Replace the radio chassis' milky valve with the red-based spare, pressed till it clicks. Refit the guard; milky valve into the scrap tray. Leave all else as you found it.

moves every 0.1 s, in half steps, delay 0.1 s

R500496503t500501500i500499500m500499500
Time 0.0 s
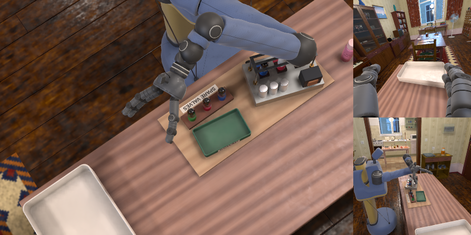C570 R443901388448530420424526559152t500408677i515590678m485590678e569942470

R502488501494498501500t500509500i500491500m500491500
R502476497487492501500t500512500i500488500m500488500
R506458489479484502500t500511499i500489499m500489499
R510438480469476505500t500508499i500490499m500490499
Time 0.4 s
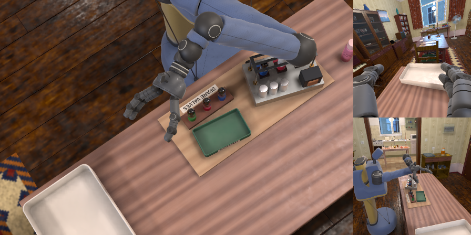C570 R443897386453522415420531552135t500420677i515578678m485578678e569941469

R519416471462466512500t500506500i500489500m500489500
R527398467456458520500t500506500i500488500m500488500
R529388467456456530500t500506500i500488500m500488500
R531384468454456538500t500507500i500488500m500488500
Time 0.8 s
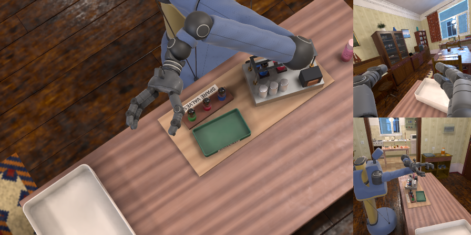C570 R449876378477492403406530519113t500428677i515564678m485564678e564935462

R529380474455458544500t500508500i500488500m500488500
R528378479456460547500t500509500i500488500m500488500e437468431
R527384487460466545500t500509500i500488500m500488500e433486426
R525402496470474537500t500509500i500488500m500488500e424514421
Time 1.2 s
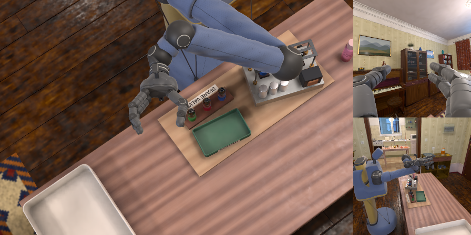C570 R456851373511461409401500488089t500438677i515550678m485550678e550930447

R522416501475478534500t500509500i500488500m500488500e435500437
R522414507479478532500t500510500i500488500m500488500e454470461
R538406513487480535500t500510500i500488500m500488500e446490458
R552404511493482537500t500512500i500495500m500495500e426498445
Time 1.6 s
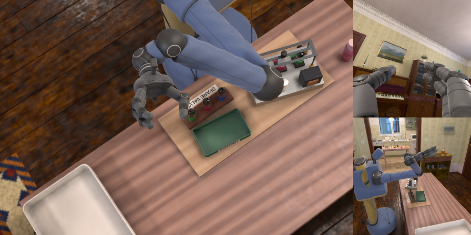C570 R464833372534456417407474475063t500450677i515535678m485535678e534936432

R558412508499488539500t500512500i500496500m500496500e416502446
R564418515507498538500t500512500i500498500m500498500e405516443
R572426521513508537500t500502500i500497500m500497500e401522449
R565446523510514530500t500502500i500499500m500499500e414520459
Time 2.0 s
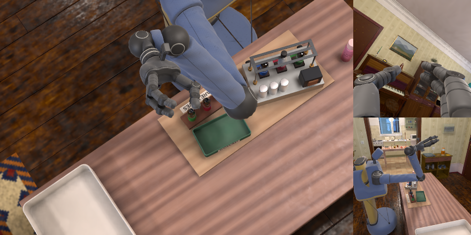C570 R478818373545473415417452471046t500463677i515531678m485531678e507942417

R553464526503516520500t500503500i500498500m500498500
R547478527499518514500t500512497i500493498m500493498
R547480524499520514500t500505500i500501500m500501500
R545484523499520514500t500505499i500498499m500498499
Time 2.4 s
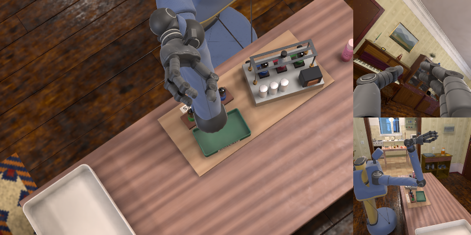C570 R488814377534482408421442482035t500470675i515527677m485527677e481945409

R548496523495520514500t500498501i500504501m500504501
R553506522492520511500
R557512520491520513500
R556512519491518513500
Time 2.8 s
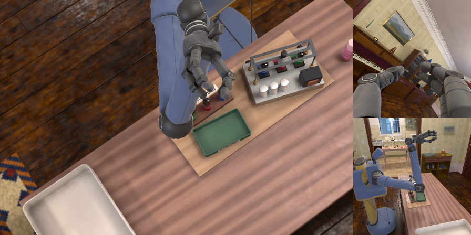C570 R498815380519482404424435497040t500468676i515530678m485530678e451941405

R557520520489514512500
R561526522486512512500
R562530523483512513500
R558530523483510513500
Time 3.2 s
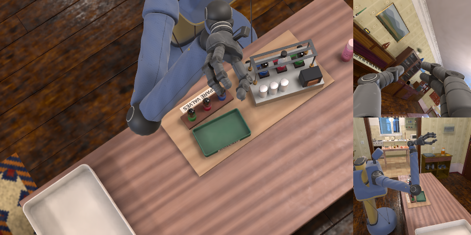C570 R509822382508474404431429513040t500468676i515531678m485531678e426931408

R549526524485504514500
R548522526486498512500
R549524524486498512500
R547524524486500512500
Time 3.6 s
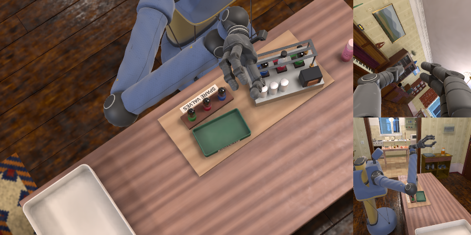C570 R517827386507464407437426524040t500468676i515531678m485531678e412920412

R543522526488498513500
R538524526489496514500
R536526522489496514500
R532526521489496514500
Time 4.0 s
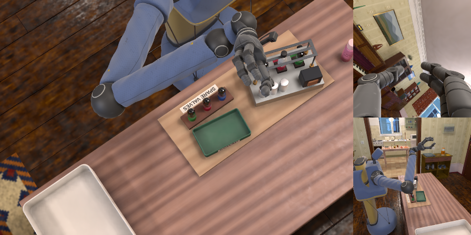C570 R525832390511457410444423531040t500468676i515531678m485531678e404911417

R528524523489496514500
R531524523491496516500
R529526521493496517500
R530534520495496521500
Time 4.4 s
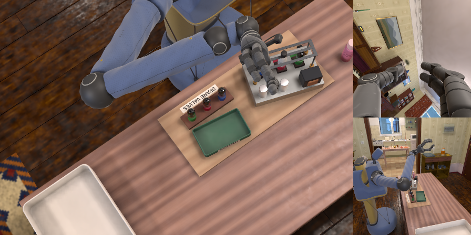C570 R531837395517451414452420536040t500468676i515531678m485531678e398902422

R527540517494496525500
R526540519493496527500
R525538521493496527500
R528538523493496527500e469448535
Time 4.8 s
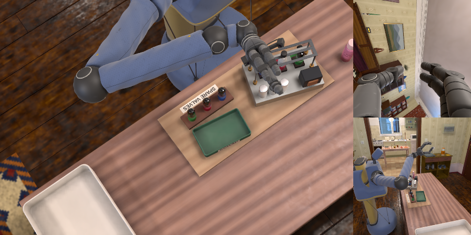C570 R536846398528451418467414540040t500468676i515531678m485531678e393896426

R530538520494496528500e472446539
R533540522495494531500e472446541
R533542522495492531500e472468531
R532540521495492531500e475496517
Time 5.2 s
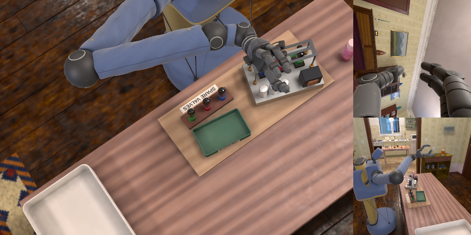C570 R543855403541453422483412544040t500468676i515531678m485531678e389883434

R533540522493492532500e480520500
R549550541491482546500e474526501
R564560562488470561500e462516514
R557564577490460564500e451528516
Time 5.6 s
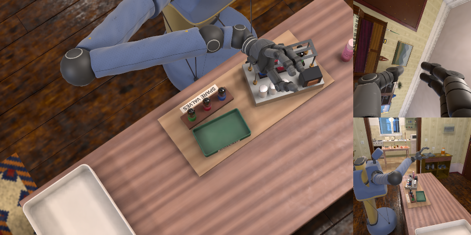C570 R554866410564465431506413549040t500468676i515531678m485531678e385884435

R542566578498456563500e449534515
R524572575511458563500
R510580577521462565500
R502582586526470569500e499470519
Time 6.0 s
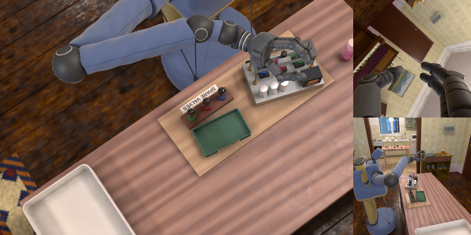C570 R561883427589503454529419551040t500468676i515531678m485531678e378885439

R497582592527480572500e528440516
R497576592522490571500e564414510
R498564593516498569500e598408498
R499560589511502566500e621408497
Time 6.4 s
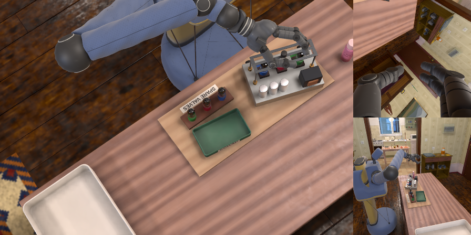C570 R560901446579551466562434543040t500468676i515531678m485531678e391869441

R501552580504506558500e620400516
R499544572501508553500e616392538
R499542569502510551500e618394549
R499544569503510550500e624404551
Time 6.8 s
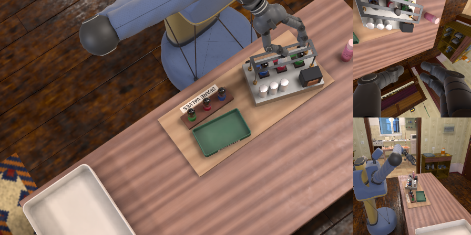C570 R558913461552578465584462538040t500468676i515531678m485531678e416847447

R499546569503512550500e630412553
R501546566503510547500e623418563
R502542561506508542500e599422581
R499532549508508533500e571434579
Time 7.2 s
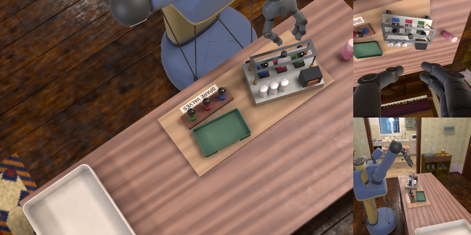C570 R557924474521591465595490531040t500468676i515531678m485531678e441829462

R497520535506506522500e545458558
R499512519503502512500e523480529
R501506508e508494509
hold
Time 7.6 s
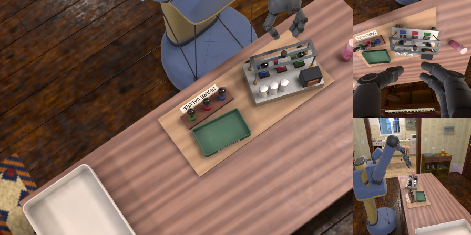C570 R556927479510594467596500528040t500468676i515531678m485531678e447822471

hold
hold
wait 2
R501496506
hold
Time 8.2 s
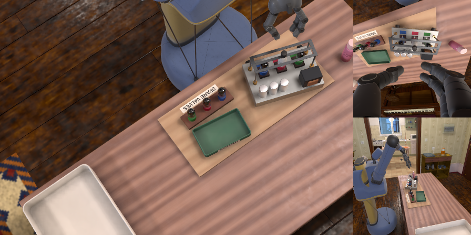C570 R557927479510594467596500528040t500468676i515531678m485531678e447822471

hold
hold
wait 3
R500512503
R502528504
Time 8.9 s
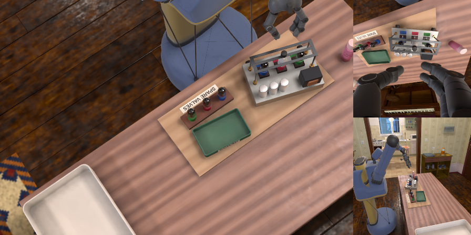C570 R557928479510594467596500528040t500468676i515531678m485531678e448822470

R504546501
R506560499e526520472
R506572499e531522468
R506574502502502501500e535524466
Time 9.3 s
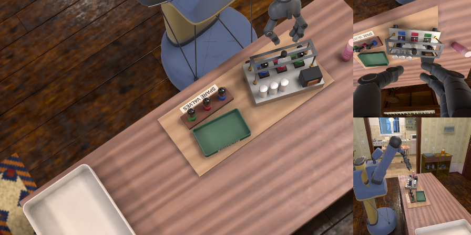C570 R558941478509594467596500528040t500468676i515531678m485531678e454826465

R506568502e535524469
R503560502e529522471
R502542504e519518477
R499528504e511512481
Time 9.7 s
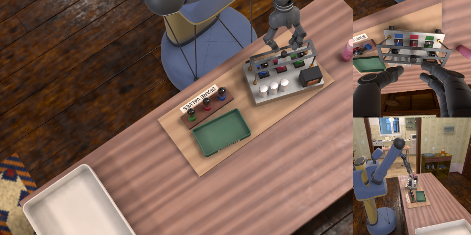C570 R558954478509594467596501527040t500468676i515531678m485531678e461829461

hold
R500502503
hold
hold
hold
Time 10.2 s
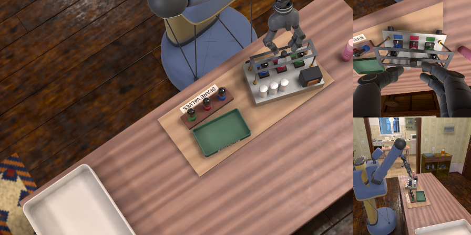C570 R558956478509594467596501527040t500468676i515531678m485531678e463830460

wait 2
R502510501t500504500i500495500m500495500
R502522501500500497500
R503530500t500504500i500495500m500495500
R500530500t500504500i500495500m500495500
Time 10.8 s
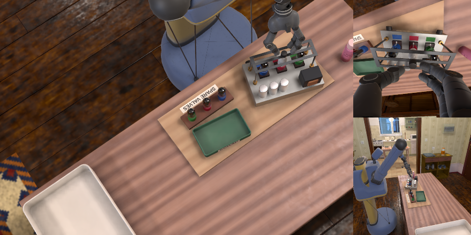C570 R559960478510594467596499527032t500472676i515526678m485526678e464832458

R500528503t500504500i500495500m500495500
R500520503t500504500i500495500m500495500
R500508503t500504500i500495500m500495500
Rt500504500i500495500m500495500
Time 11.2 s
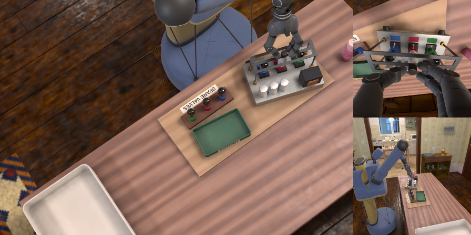C570 R559964478510594467596500527021t500477676i515521678m485521678e467834456

Rt500504500i500495500m500495500
R500498503t500504500i500495500m500495500
Rt500504500i500495500m500495500
Rt500501500i500499500m500499500
Rt500506498i500495498m500496498
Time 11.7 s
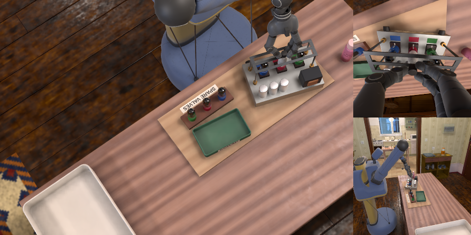C570 R559964478510594467596499527013t500480677i515516678m485515678e467834456

Rt500511495i500491496m500492496
Rt500515493i500489495m500489495
Rt500514494m500490496
Ri500489496
hold
R500492503e496496505
R500480503
R500464503
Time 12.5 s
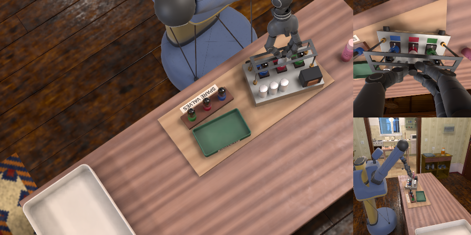C570 R559964477510594467596499527011t500481676i515515678m485515677e466833457

R500444503
R502428501e462480522
R503414492e452478524
R509416472499496502500e451486516
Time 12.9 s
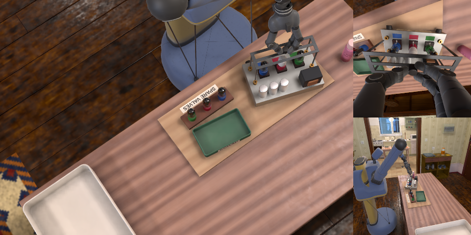C570 R559952477510594467596499527011t500482676i515515678m485515677e458829461

R517446436499488502500e461508489
R526480407500484500500e472526464
R531496394500484500500e478534456
R531498394500482500500e482534460
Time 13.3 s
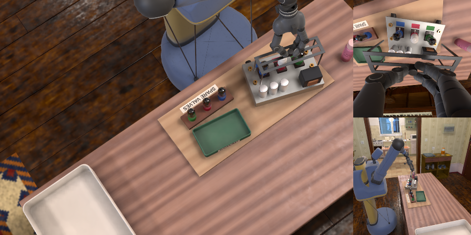C570 R563943462512594469594500535011t500482676i515515678m485515677e452832456

R529496397498482499500e487534463
R529494397497482498500e487532463
R529498397496482499500e493532465
R528506401497484500500e499532467
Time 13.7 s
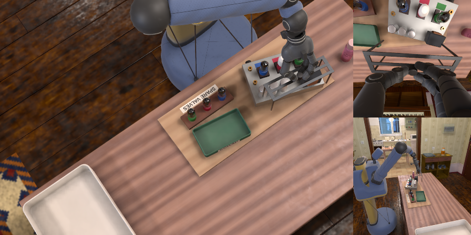C570 R569942439516594471588499547011t500482676i515515678m485515677e449839449

R525532416498486499500e504538464
R518560439497490498500e508542459
R509588472497494498500e515546456
R504600495e519548457
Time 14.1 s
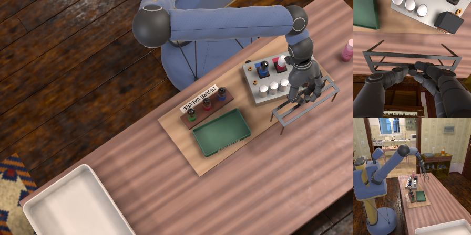C570 R574952422519594472584500555011t500482676i515515678m485515677e452846442

R501596506e520546463
R501580506e518540469
R499556504e512530477
R499534504
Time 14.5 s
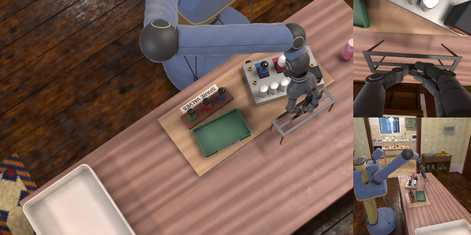C570 R574971422519594472583500555011t500482676i515515678m485515677e456853436

R499512504
hold
hold
hold
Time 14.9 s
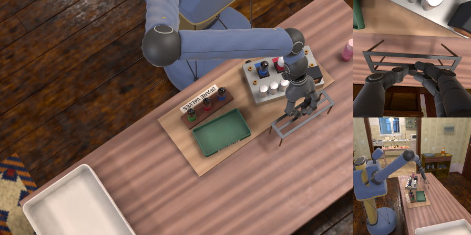C570 R574974422519594472583500555011t500482676i515515678m485515677e456855435

R500498503
R499502504
R501506506501500498500
R501506506
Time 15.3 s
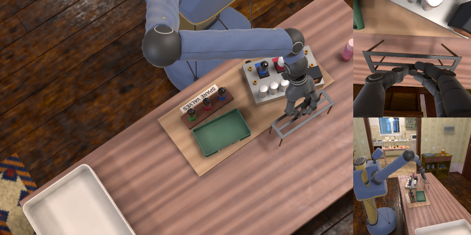C570 R574976422520594472583499555011t500482676i515515678m485515677e456855434

R499506504
R499506504
R501508506
R499508504
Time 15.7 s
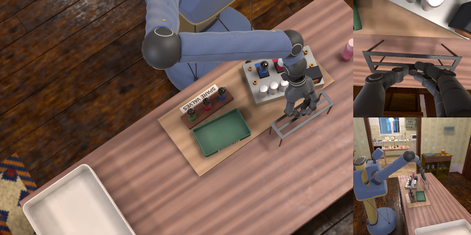C570 R574978423520594472583499555011t500481676i515515678m485515677e456857433

R500508503
R500496503
hold
hold
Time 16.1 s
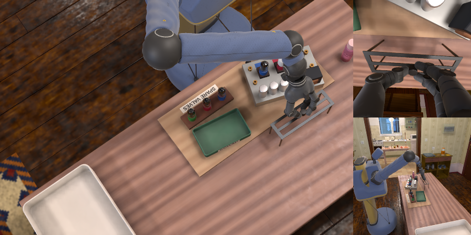C570 R574978423520594472583498555011t500482676i515515678m485515677e456857433

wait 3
Rt500511496i500491496m500492497
R500498503t500504499i500496499m500497499
Rt500499500i500501500m500501500
Rt500498500i500502500m500502500
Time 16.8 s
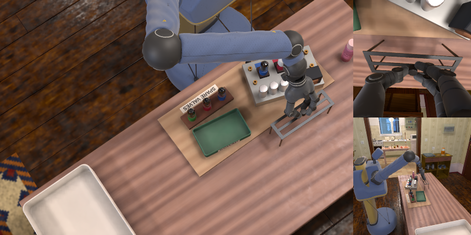C570 R574978423520594472583498555012t500481676i515516678m485515678e456857433

Rt500497500i500503500m500503500
Rt500496500i500504500m500504500
Rt500490500i500513500m500513500
Rt500493500i500511500
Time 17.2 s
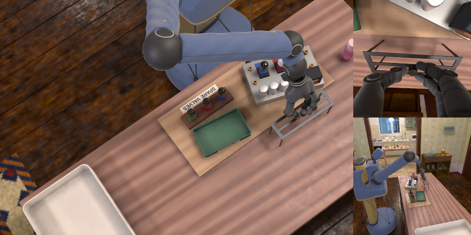C570 R574978423520594472583499555024t500475676i515522678m485521678e456857433

Rt500495500i500507500m500508500
hold
hold
hold
R500480503t500494500i500506500m500505500
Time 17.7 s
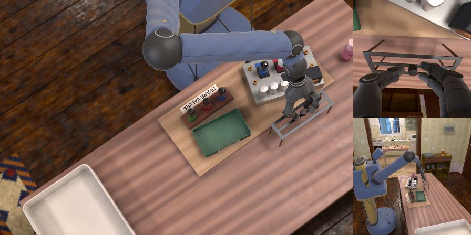C570 R574978423520594472583499555036t500470676i515528678m485529678e456857433

R499460504
R497438510
R494428518500498500500e476470522
R486440549500490500500e472470524
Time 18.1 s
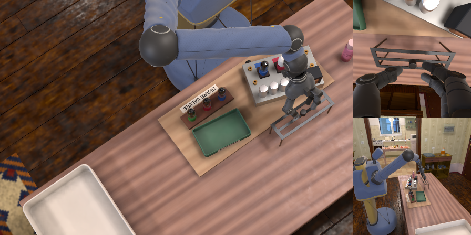C570 R573967424520594473583498556047t500464676i515534678m485534678e452852436

R478464581499484502500e471478519
R472488599499480502500e476486512
R471498603500480503500e480490510
R473502604502480501500e483490510
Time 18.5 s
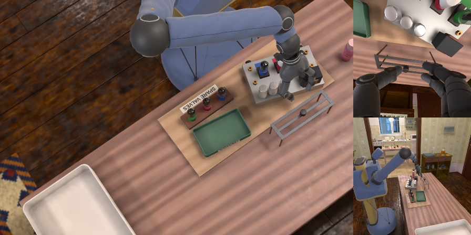C570 R568963443523594475575499566047t500464676i515534678m485534678e447847441

R473504604502480501500e486490509
R470504605500478500500e487490511
R470506602499478502500e490490510
R475504591502482501500e496492509
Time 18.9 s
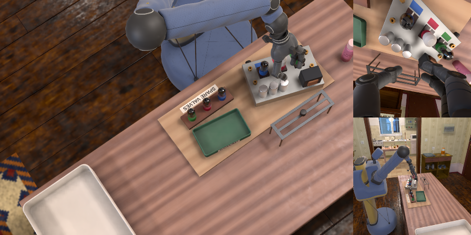C570 R562964464527594477564500577047t500464676i515534678m485534678e445844444

R480502577502486501500
R486502557502488501500
R492500538502492501500
R496500519502496501500
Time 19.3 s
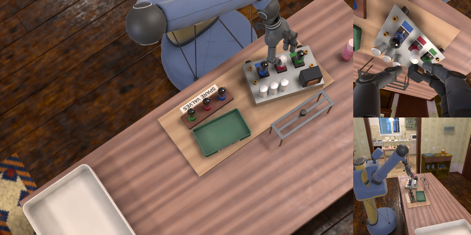C570 R558965477528594480557500582047t500464676i515534678m485534678e446842446

R498498509
hold
hold
hold
hold
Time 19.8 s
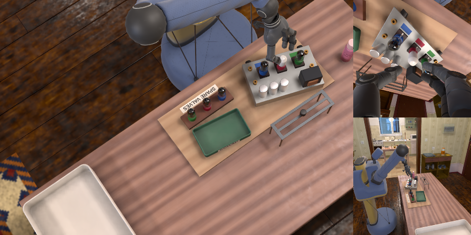C570 R558965477528594481557500582047t500464676i515534678m485534678e446842446

hold
R502512501
R503526500
R503536500e518516486
R503538500
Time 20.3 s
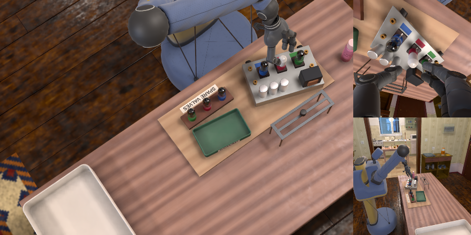C570 R558970477528594481557500582047t500464676i515534678m485534678e449844444

R500536503
R499534504
R500528503
R500522503
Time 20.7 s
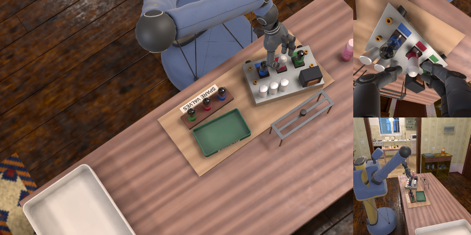C570 R558977477528594481557500582047t500464676i515534678m485534678e453847441

R500512503
hold
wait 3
Rt500508500i500492500m500492500
Rt500511500i500488500m500488500
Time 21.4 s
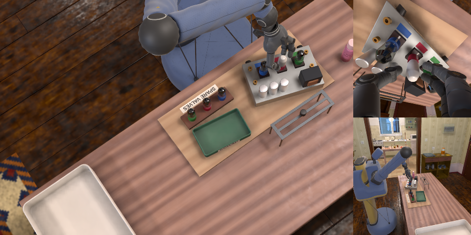C570 R559979477528594481557500582047t500464676i515534678m485534678e455848440

Rt500511500i500488500m500488500
Rt500511500i500488500m500488500
Rt500502499i500498499m500498499
Rt500508497i500493497m500495498
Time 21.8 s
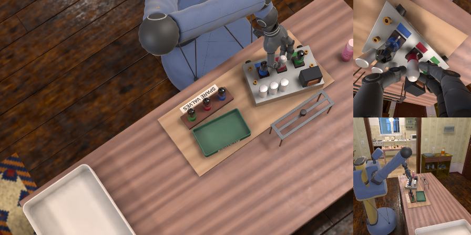C570 R559979477528594481557500582024t500476677i515523679m485521679e454848441

Rt500516493i500487494m500489495
Rt500520492i500484494m500486495
Rt500519492
Rt500520492i500483494m500485495
hold
Rt500518493i500485495m500487496
Rt500515494i500487496m500490496
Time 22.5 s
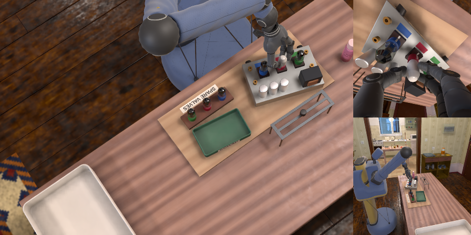C570 R559979477528594481557500582021t500477676i515522678m485520677e455848440

hold
hold
hold
R499498502t500516494i500486495m500488496
Rt500515495i500486496m500489497
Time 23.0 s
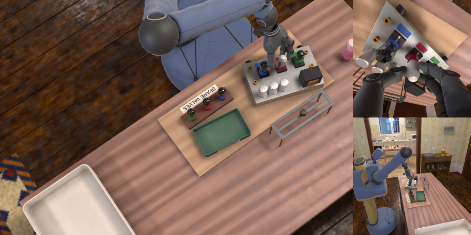C570 R558979477528594481557500582022t500477676i515523678m485521677e454848440

hold
hold
R500488503t500513495i500488496m500491497e489494504
R500478503t500511497i500490497m500493498
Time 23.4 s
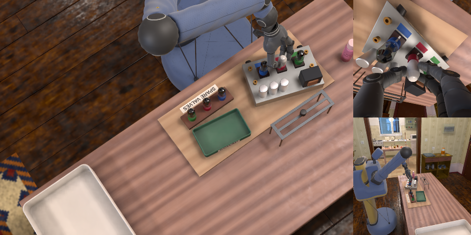C570 R558979477528594481557500582022t500477676i515523678m485521678e454847441

R499470504t500510497
R499464504t500509497i500492497m500494498
R500444503
R500424503e455476524
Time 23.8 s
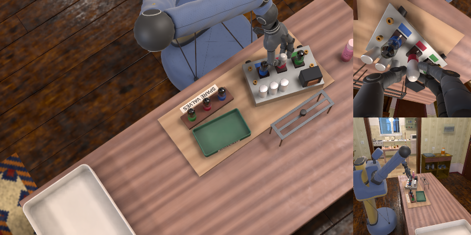C570 R558972477528594481557500582022t500477676i515523678m485521678e449844444

R499404504e445470531
R496396499500504500500e441472533
R480418483503516502500t500509497i500492498e441486523
R464448461505528504500e443498510
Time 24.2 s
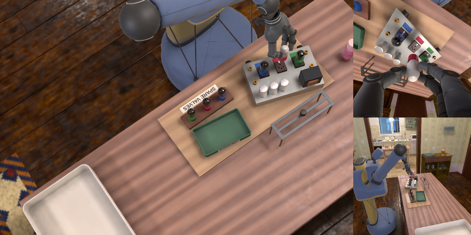C570 R557953476528594480559500581022t500477676i515523678m485521678e437838451

R454476451508536503500e451510499
R451490449506538505500e458512494
R451498449505540504500e465514494
R450498450504540505500t500508497m500495498e466512495
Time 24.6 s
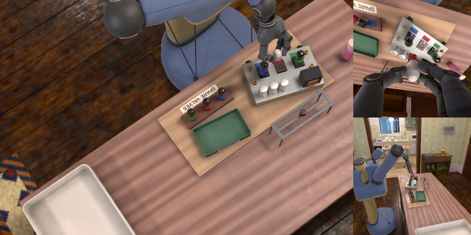C570 R547948465520596480577497563022t500477676i515523678m485521678e428840450

R450496450502540504500e468512496
R451496449502540504500e469512495
R449498448502540504500e471512496
R450498450500540503500e474512495
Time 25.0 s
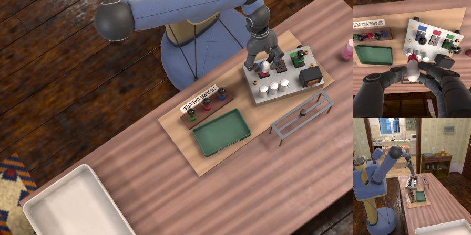C570 R536948454512597478592497538023t500477676i515523678m485521678e421843450

R450498450499540504500e475512497
R451496449499538504500t500509497i500491497m500494498e478512496
R451496449498538503500e480512497
R450496450498540503500e481510496
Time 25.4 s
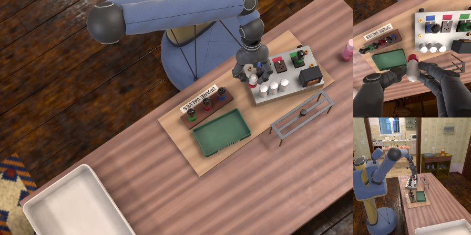C570 R525948442503597477599499511022t500477676i515523678m485521677e415845449

R450496450495540504500e482510497
R451498449495540504500e486506499
R452498450495540504500e487488518
R451496449495538504500e491482523
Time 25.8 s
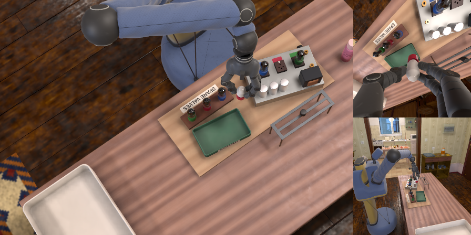C570 R514948430495597476598501481022t500477676i515523678m485521677e411845451

R450498450492538504500e489494512
R451504449492538501500e491508496
R451526449492538501500e492518484
R456548452490536503500e499522477
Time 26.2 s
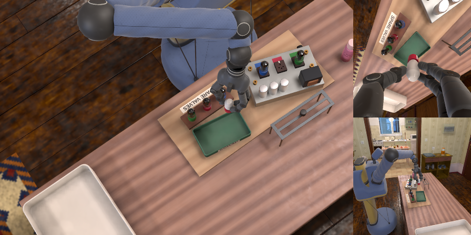C570 R503950419486596475589501454022t500477676i515523678m485521677e409845451

R469576467493524502500e508534466
R485594484496512502500e511540458
R494594495e515542456
R499582502497502500500e513538462
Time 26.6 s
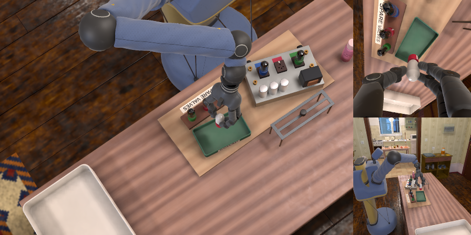C570 R497967412481595474581500441022t500477676i515523678m485521677e412852444

R501560506e509532472
R502538504e504524481
R500516503e498514489
hold
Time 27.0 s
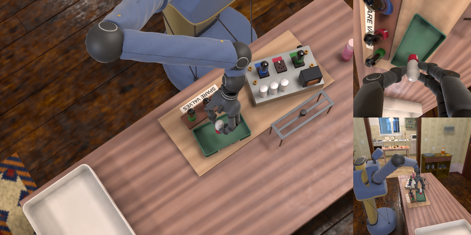C570 R497979412480594474580500440022t500477676i515523678m485521677e414856440

hold
hold
hold
R500498503
R500504503
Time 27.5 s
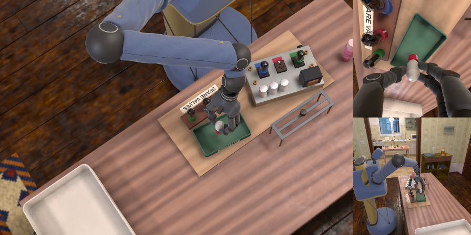C570 R497979412481594473580500440022t500477676i515523678m485521677e414856440

R500508503
R500508503
R500506503501500498500
R500506503
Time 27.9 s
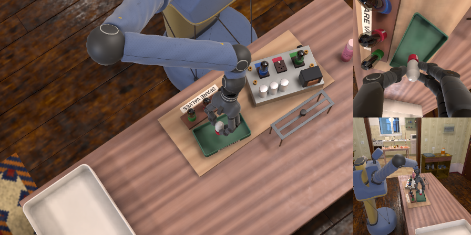C570 R497982412481595474580500440022t500477676i515523678m485521677e414858439

R499508502
R500508503
R500508503
R500508503
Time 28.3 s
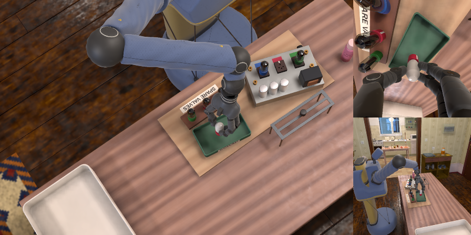C570 R497984412481595474580500440022t500477676i515523678m485521677e414859438

R499508502
R499506502503500500500
R500506503
R500508503
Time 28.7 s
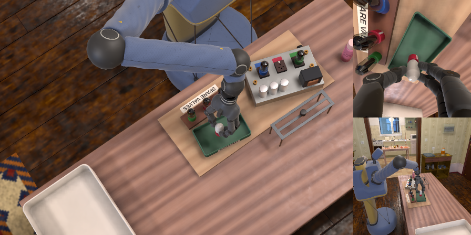C570 R497986412481595475580500440022t500477676i515523678m485521677e414861436

R500508503
R500508503
R500508503
R500508503e501504496
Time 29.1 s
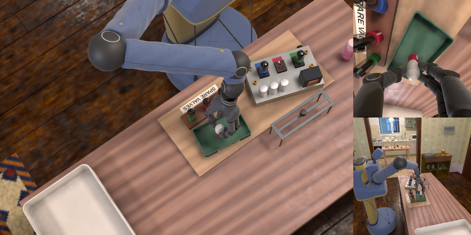C570 R497989412481595475580501440022t500477676i515523678m485521677e415862435

R500506503
R500496503
hold
hold
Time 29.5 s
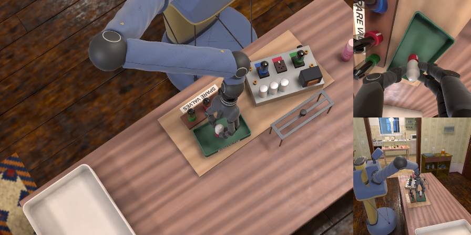C570 R497989412481595475580500440022t500477676i515523678m485521677e415861435

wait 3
Rt500508497i500492498m500495499
Rt500503499i500497499m500498500
Rt500499500i500501500m500501500
Rt500498500i500502500m500502500
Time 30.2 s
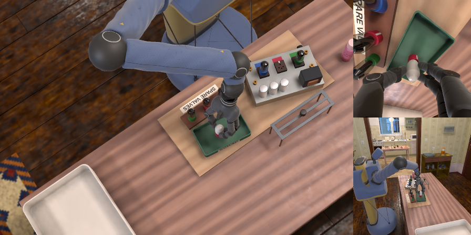C570 R497989412481595475580500440024t500476676i515524678m485522678e415861435

Rt500497500i500503500m500503500
Rt500496500i500504500m500504500
Rt500490500i500509500m500510500
hold
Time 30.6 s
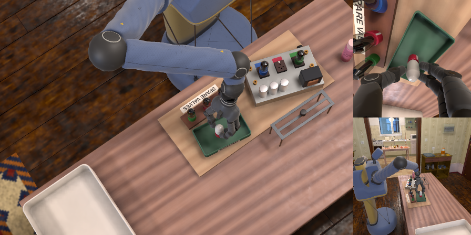C570 R497989412481595475580500440035t500470676i515529678m485527678e415861435

Rm500507500
hold
hold
Rm500501500
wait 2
R500480503
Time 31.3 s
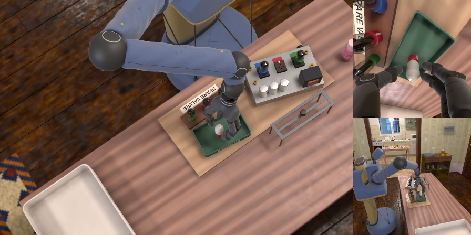C570 R497989412481595475580500440047t500465676i515534678m485534678e415861435

R500462503
R501438506
R497426510
R487436535500510500500
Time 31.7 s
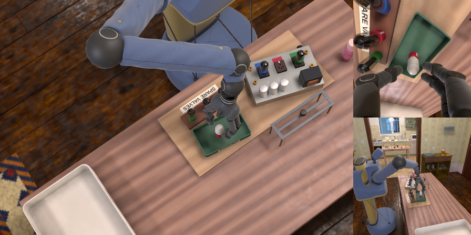C570 R497980412482595475580500441047t500465676i515534678m485534678e411858439

R473458564500518500500e475480527
R464482586500524500500e479486522
R461498593499526502500e483494513
R464506586500526500500e484500508
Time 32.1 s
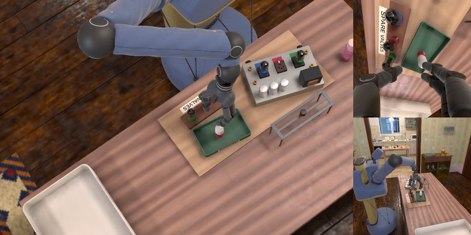C570 R491973426479595477572499431047t500465676i515534678m485534678e407854444

R469508572502522501500e488500506
R478506553502516501500e490500503
R487502538502510501500
R495500521502506501500
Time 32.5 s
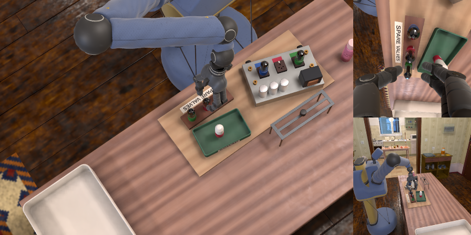C570 R485975439476595480562499421047t500464676i515534678m485534678e405853446

hold
hold
hold
hold
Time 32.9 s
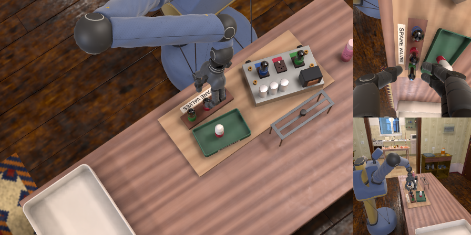C570 R484975440475595481560500420047t500465676i515534678m485534678e406853446

hold
hold
R503510502
R506524502
R506534502
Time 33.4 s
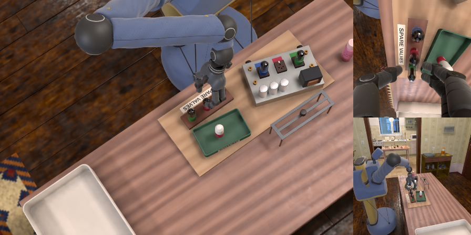C570 R485978440475595481560500420047t500465676i515534678m485534678e407854444

R503536502500502500500
R500534503
R500532503e505520484
R502528504e501514486
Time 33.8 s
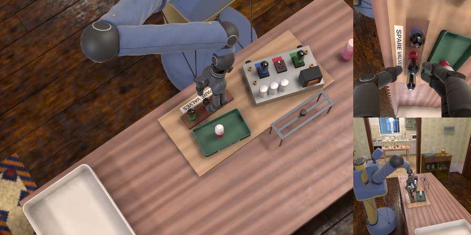C570 R485986440475595482559500420047t500465676i515534678m485534678e411857440

R502520504
R500510503
hold
hold
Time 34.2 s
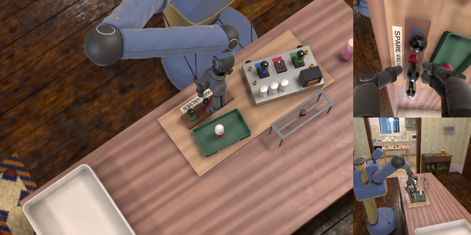C570 R485989440475595482560500420047t500465676i515534678m485534678e412858439

hold
Rt500508500i500491500m500492500
Rt500511500i500488500m500488500
R500498503t500511500i500488500m500488500
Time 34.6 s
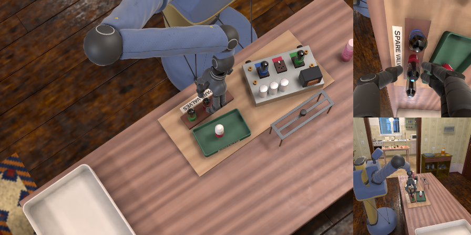C570 R485989440475595482560500420034t500471676i515527678m485528678e412858439

Rt500511500i500488500m500488500
Rt500503499i500497499m500498499
Rt500510496i500492496m500494497
Rt500519491i500486493m500487494
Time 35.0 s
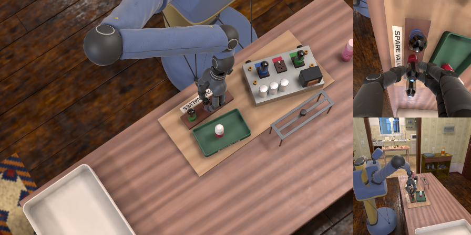C570 R485989440475595482560500420023t500476676i515522678m485522678e412858439

Rt500522490i500482493m500484494
Rt500522490i500482493m500483494
Rt500521491
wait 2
R500482503
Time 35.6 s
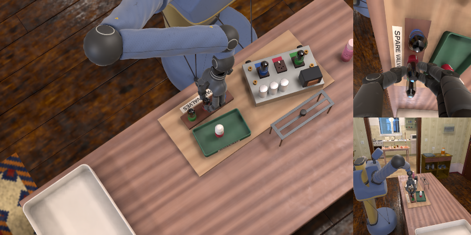C570 R485989440475595482560500420021t500478675i515521677m485521677e412858439

R500466503
R500448503
R499432504e470478530
R500412503e468468541
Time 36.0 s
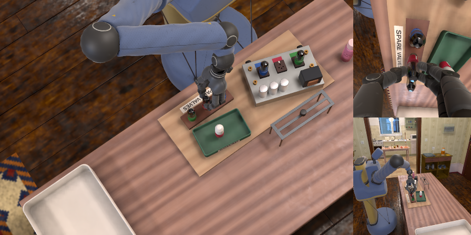C570 R485981440475595482560500420021t500478675i515521677m485521677e408855444

R502396504e467460548
R504388505500498500500e472448561
R510392510500494500500e482440571
R530412520504478501500e497448558
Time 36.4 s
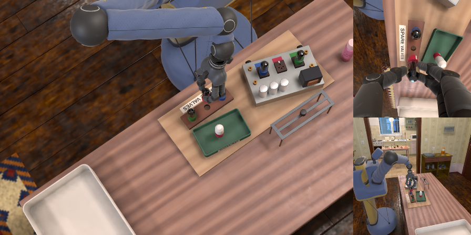C570 R486960441476595481561499421021t500478675i515521677m485521677e402843457

R551436528508462499500e509466534
R563466532510454497500e516482512
R568486535508452496500e518494499
R569498538508450496500e522498491
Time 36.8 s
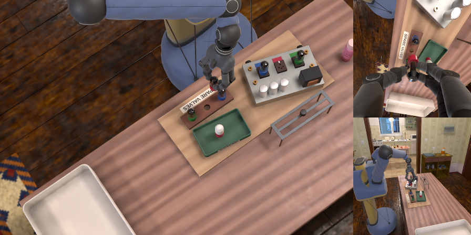C570 R497949446483597481580502440021t500478675i515521677m485521677e406837462

R569498538506450495500e522498491
R569498538505450496500e520498490
R569498538504450495500e521516471
R569500538504450495500e522530457
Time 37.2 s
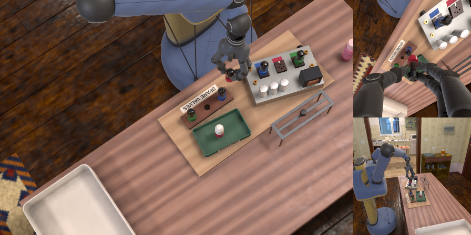C570 R511948454492598480596502473021t500478675i515521677m485521677e413836460

R568500535502448494500e523522465
R568500535501448496500e526508482
R569496538499450494500e527500490
R569498541499450494500e530508480
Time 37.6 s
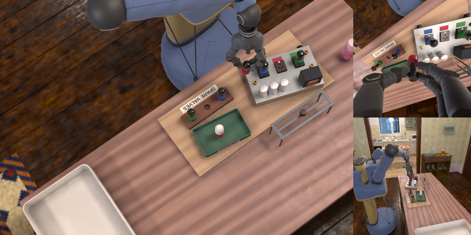C570 R526949461502598480599500510021t500478675i515521677m485521677e421836457

R569498538498450496500e534524461
R568500535496450495500e537524463
R568500535495450494500e534512481
R569496538494450495500e536500492
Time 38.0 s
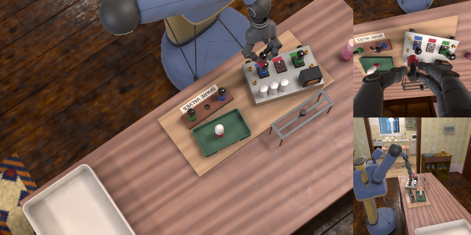C570 R541949468512597480589498545021t500478675i515521677m485521677e431838452

R568500540491450496500e539500494
R564514537491452496500e543504489
R555534530492460494500e543510482
R534556518495474496500e540520472
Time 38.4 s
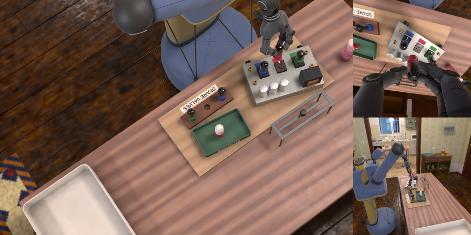C570 R555951476522596480568500573021t500478675i515521677m485521677e442837451

R514572508e537530467
R502580504e534534463
R498574503e532532467
R500556503e525526473
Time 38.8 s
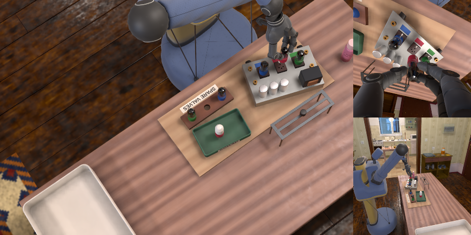C570 R558966477524595481562500578021t500478675i515521677m485521677e451842445

R500536503e515522479
R499516504e503514485
Re497508490
hold
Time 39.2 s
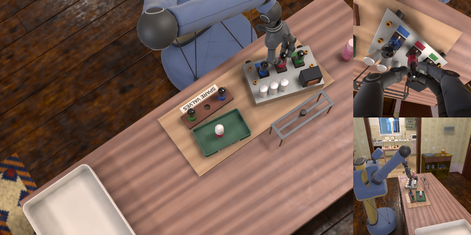C570 R558974477524595481562500578021t500478675i515521677m485521677e454845443

hold
hold
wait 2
R502502501501502498500
R500506500503504500500
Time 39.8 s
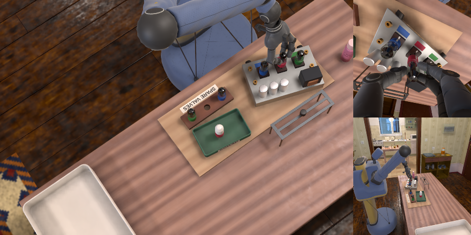C570 R558974477525595481563500578021t500478675i515521677m485521677e454845443

R499508502503504500500
R500508503503504500500
R502508504
R500508503
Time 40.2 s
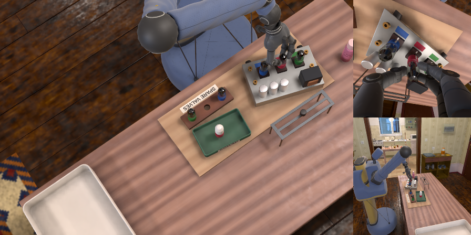C570 R558976477524595482565498576021t500478675i515521677m485521677e454847441

R499508504
R499508504
R500504503
hold
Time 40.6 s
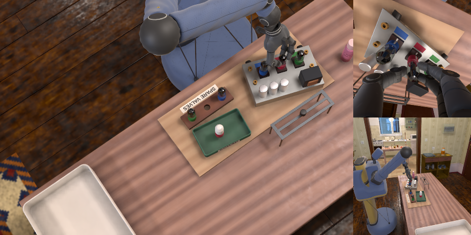C570 R558978477524595482565498576021t500478675i515521677m485521677e455848440

hold
hold
R500504503e503502500
R500512503
R500516503
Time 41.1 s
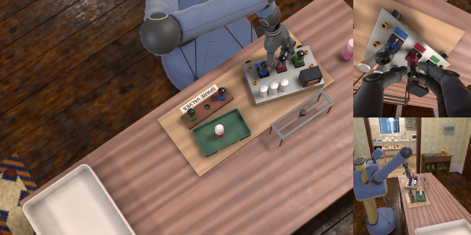C570 R558979477524595482565498576021t500478675i515521677m485521677e456848441

R499518504
R499524504
R500528503
R499524504
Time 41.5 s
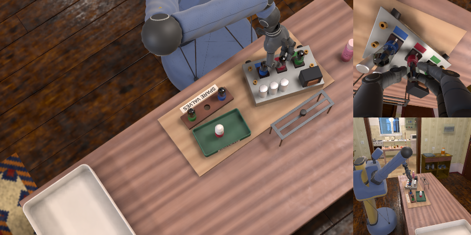C570 R558980477525595481565498576020t500477674i515520676m485520676e457848440

R499520504
R499510504
R499502504
R499502504
R499502504
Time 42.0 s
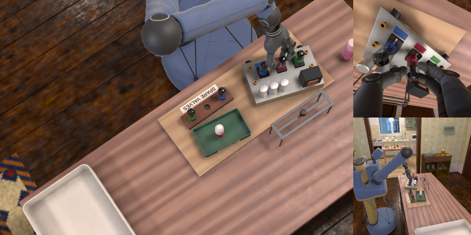C570 R558980477524595482565498576021t500477675i515521677m485520677e457848440

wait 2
R499498504t500520493i500484495m500486495
R499496504t500519494i500485496m500487496
R499496504t500518494i500486496m500488496
R499496504t500516495i500487496m500489497
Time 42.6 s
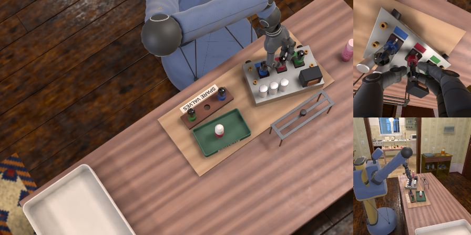C570 R558979477524595482565498576021t500477676i515521678m485521677e456848440

Rt500514495i500489496m500490497
Rt500512496i500490497m500491497
Rt500508497i500493498m500494498
Rt500503499i500498499m500498499
Rt500499500i500501500m500501500
Rt500498500i500502500m500502500
Rt500497500i500503500m500503500
Rt500496500i500504500m500504500
Rm500504500
Ri500503500
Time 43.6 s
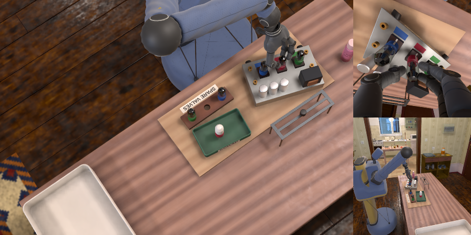C570 R558979477524595482565498576031t500472676i515525678m485525678e456848440

Ri500503500m500502500
Rt500499500i500502500
Rm500501500
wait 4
R500500503
hold
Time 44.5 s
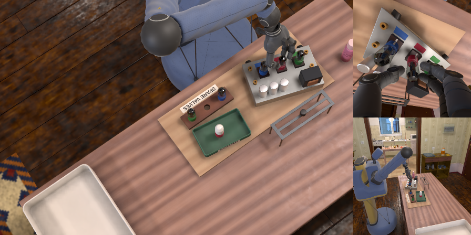C570 R558979477524595482565498576035t500470676i515528678m485528678e456848440

hold
hold
R500482503t500498500i500502500m500502500e487492508
R500464503
R500440503
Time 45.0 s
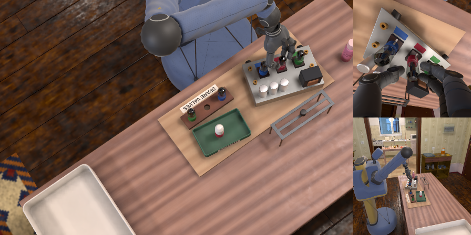C570 R558977477524595482565498576037t500469676i515529678m485529678e454846442

R502430497499502502500
R511438468499506502500e465486514
R519456437499510502500e474500501
R524476416498512499500e486514489
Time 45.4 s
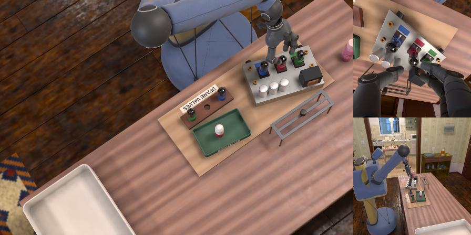C570 R560965472523595481567498574039t500468676i515530678m485530678e448843445

R528492409498514499500e499518482
R529498407496516499500e507518483
R529498407496516499500e512518484
R528498409496514499500e512518484
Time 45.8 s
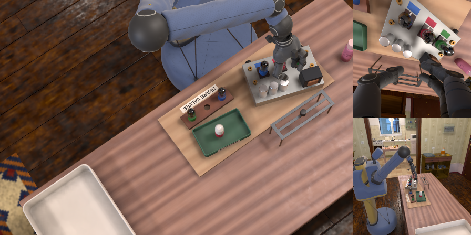C570 R565963452521595478574499567039t500468676i515530678m485530678e448847441

R526496407494514498500e515518483
R527498406494516498500e518518486
R528502411494514498500e521518485
R522516429496512499500e522520484
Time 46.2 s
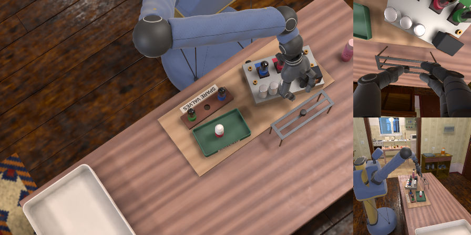C570 R571963432519595474581500559039t500468676i515530678m485530678e452850439

R516528452496508499500
R507532478
R504524495
R499512504
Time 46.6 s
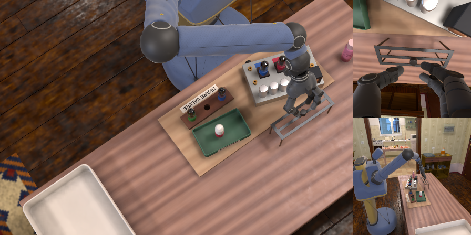C570 R574969422518594472584500555039t500468676i515530678m485530678e455853436

hold
R500498503
hold
hold
hold
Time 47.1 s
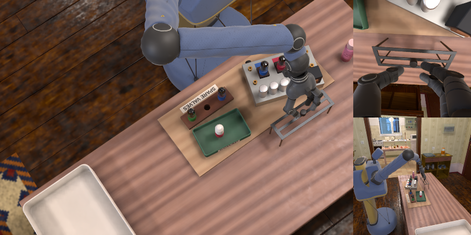C570 R574970422518594471583501555039t500468676i515530678m485530678e455854436

R500508503t500504500i500495500m500495500
R503518502
R504526501t500504500i500495500
R504526501t500504500i500495500m500495500
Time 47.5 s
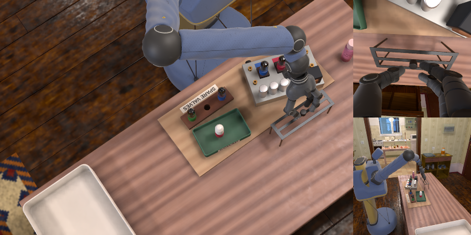C570 R574974422518594471584501555031t500472676i515526678m485526678e457856434

R500522503t500504500i500495500e503512490
R499514504t500504500i500495500m500495500e500508493
R499506504t500504500i500495500m500495500e499506494
Rt500504500i500495500m500495500
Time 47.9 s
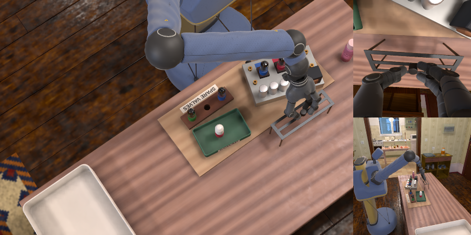C570 R574978422518594471583500555021t500477676i515520678m485521678e458857433

Rt500504500i500495500m500495500
Rt500504500i500501500m500495500
Rt500499500m500495500
Ri500501499m500495500
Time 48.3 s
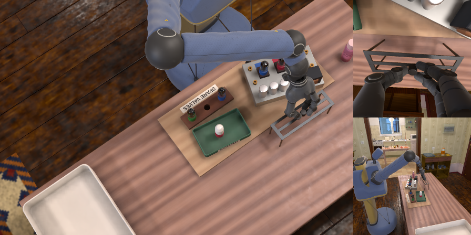C570 R574978422518594471583500555015t500480677i515519678m485515678e458857433

Rt500503499i500497499m500499499
Rt500509497i500493498m500496498
Rt500510497i500493498
Rt500507498
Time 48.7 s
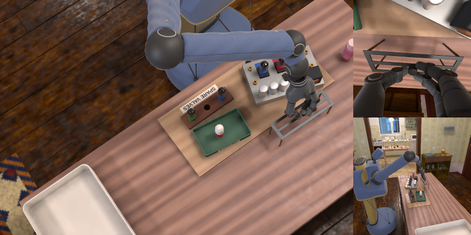C570 R574978422518594471583500555012t500481676i515518678m485514678e458857433

Rt500508497i500493498m500495498
R500494503t500509497i500492498m500494498
R500480503
R500460503
R500434503t500510496i500491497m500493497e481478516
R500414503i500490496m500492497e478468523
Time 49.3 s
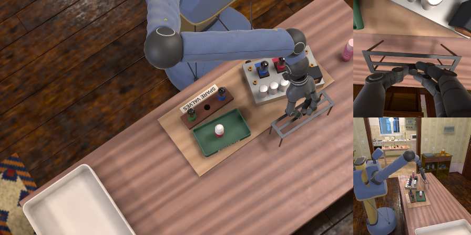C570 R574973422518594471583500555011t500482676i515518678m485514678e456854435

R500398503500500500500t500511496i500489496m500491497e476462529
R500392507t500513495i500488495m500490496e476462532
R497396518500502500500e479462535
R491408536500506500500e484462535
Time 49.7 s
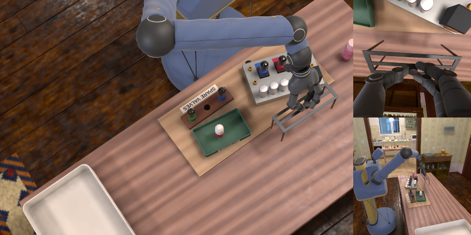C570 R574952423519594472583500555011t500482676i515517678m485513678e451845443

R483442567500510500500e490468530
R476476594500514500500e498474526
R473496604500518500500e503478522
R473498607502518501500e507478525
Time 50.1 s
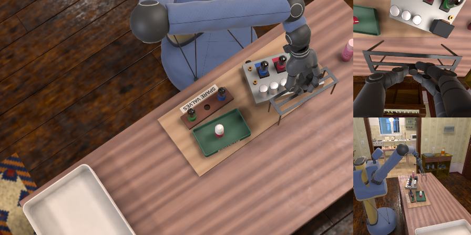C570 R570942437517594470588499548010t500482676i515517678m485513677e449838450

R472500609502518501500e507476525
R472498606502516501500e510476527
R470498607503516500500e511474528
R472502606501518498500e516476529
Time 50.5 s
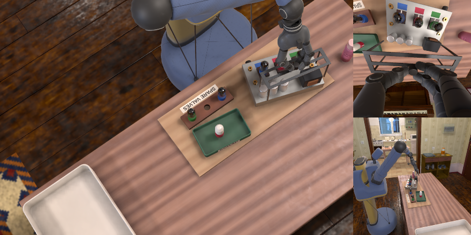C570 R564942459513594468593499537010t500482676i515517678m485513677e452832456

R478518591500516500500e525484521
R483538570502510501500e531498505
R490554540503506502500e532512487
R497560515e531520475
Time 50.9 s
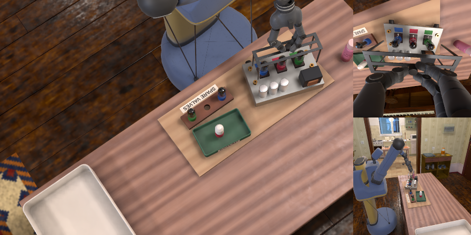C570 R559948476511594467596499528010t500482676i515517678m485513677e458830460

R500552503e523522475
R500534503
R499514504
hold
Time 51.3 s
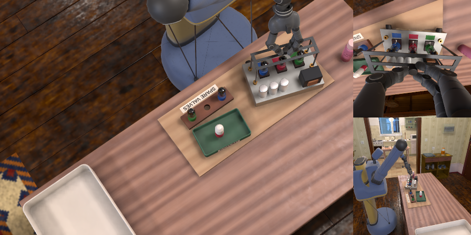C570 R559958477510594468596499527010t500482676i515517678m485513677e463833457

hold
hold
R500498503
hold
hold
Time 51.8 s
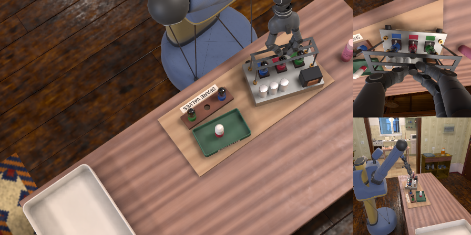C570 R559958477510594468596499527010t500482676i515517678m485513677e463833456

hold
R499498504
R499502504501500498500
R500506507
R500508507503498500500i500487495m500491497
R500508507503498500500
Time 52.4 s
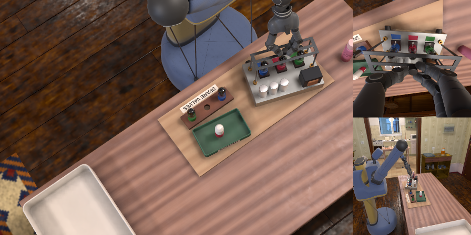C570 R559959477511594469596498527010t500482676i515517678m485513677e463834455

R499506504
R499506504
R500508503
R500508503
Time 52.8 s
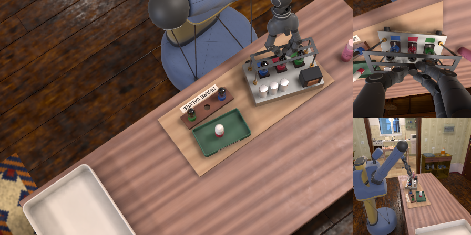C570 R559962478511595470596497528010t500482676i515517678m485513678e463835454

R500508503
R500508503
R500508503
R500504503
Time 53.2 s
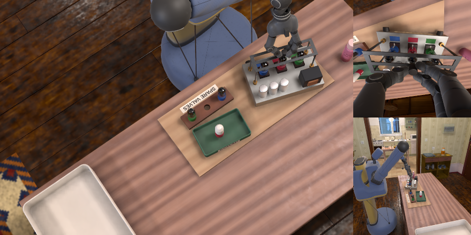C570 R559964478511595470596497528010t500482676i515517678m485513678e465837453

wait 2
R499500504t500506498i500493498m500496499
Rt500499500i500499500m500499500
R500498503t500498500i500501500m500501500
Rt500498500i500503500m500503500
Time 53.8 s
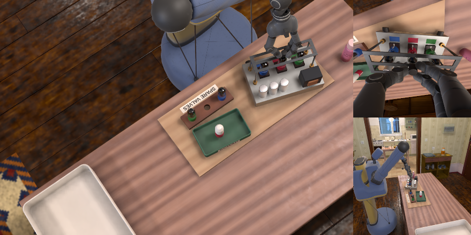C570 R559965478511595470596497528013t500480676i515517678m485514678e465837452

Rt500497500i500504500m500504500
Rt500492500i500509500m500512500
Rt500490500i500509500m500515500
Rt500494500m500511500
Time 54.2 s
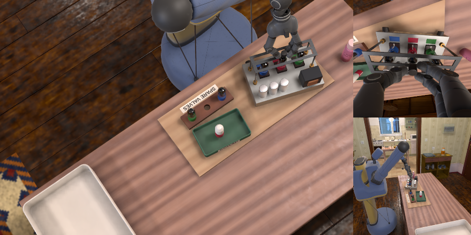C570 R559965478511595470596497528025t500474676i515524678m485521678e465837452

Rt500497500m500505500
hold
hold
hold
R500482503t500491500i500509500m500508500e486494505
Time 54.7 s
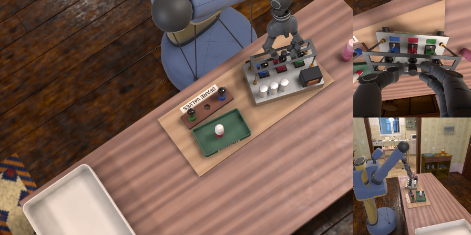C570 R559965478511595470596497528036t500470676i515529678m485529678e465837452

R499464504t500488500i500512500m500511500e476486509
R498442506501500498500m500510500e461482513
R491428508502500497500e443484513
R475420517506498492500e406494503
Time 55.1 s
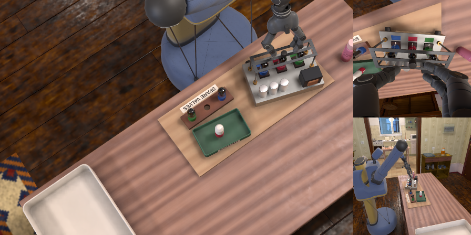C570 R558954478512595471596496528059t500458676i515540678m485540678e457833456

R458422526509496484500e374510492
R450434530511496481500e367524484
R451450529513498482500e380532481
R466466522509498487500
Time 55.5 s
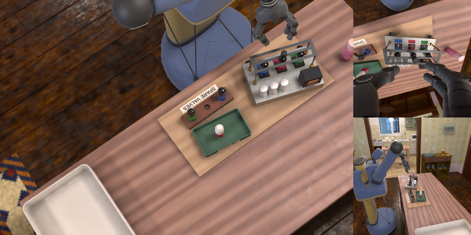C570 R549940484525594478594482529060t500458676i515540678m485540678e431836454

R480478517506498492500
R492490511
hold
R502498504
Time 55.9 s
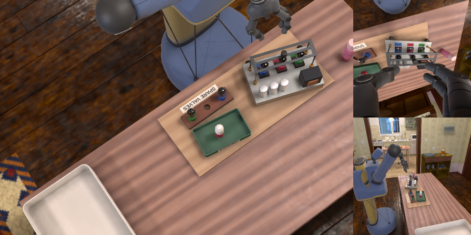C570 R546937486529594481593477529060t500458676i515540678m485540678e424838453

hold
hold
hold
hold
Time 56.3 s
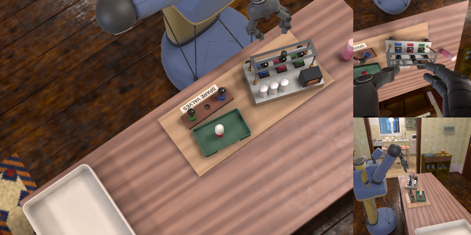C570 R546937486529594481593478529060t500458676i515540678m485540678e424838454

hold
hold
hold
hold
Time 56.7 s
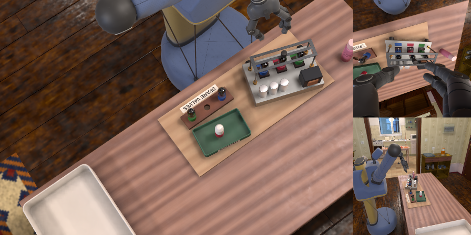C570 R546937486529594481593478529060t500458676i515540678m485540678e424838453

done
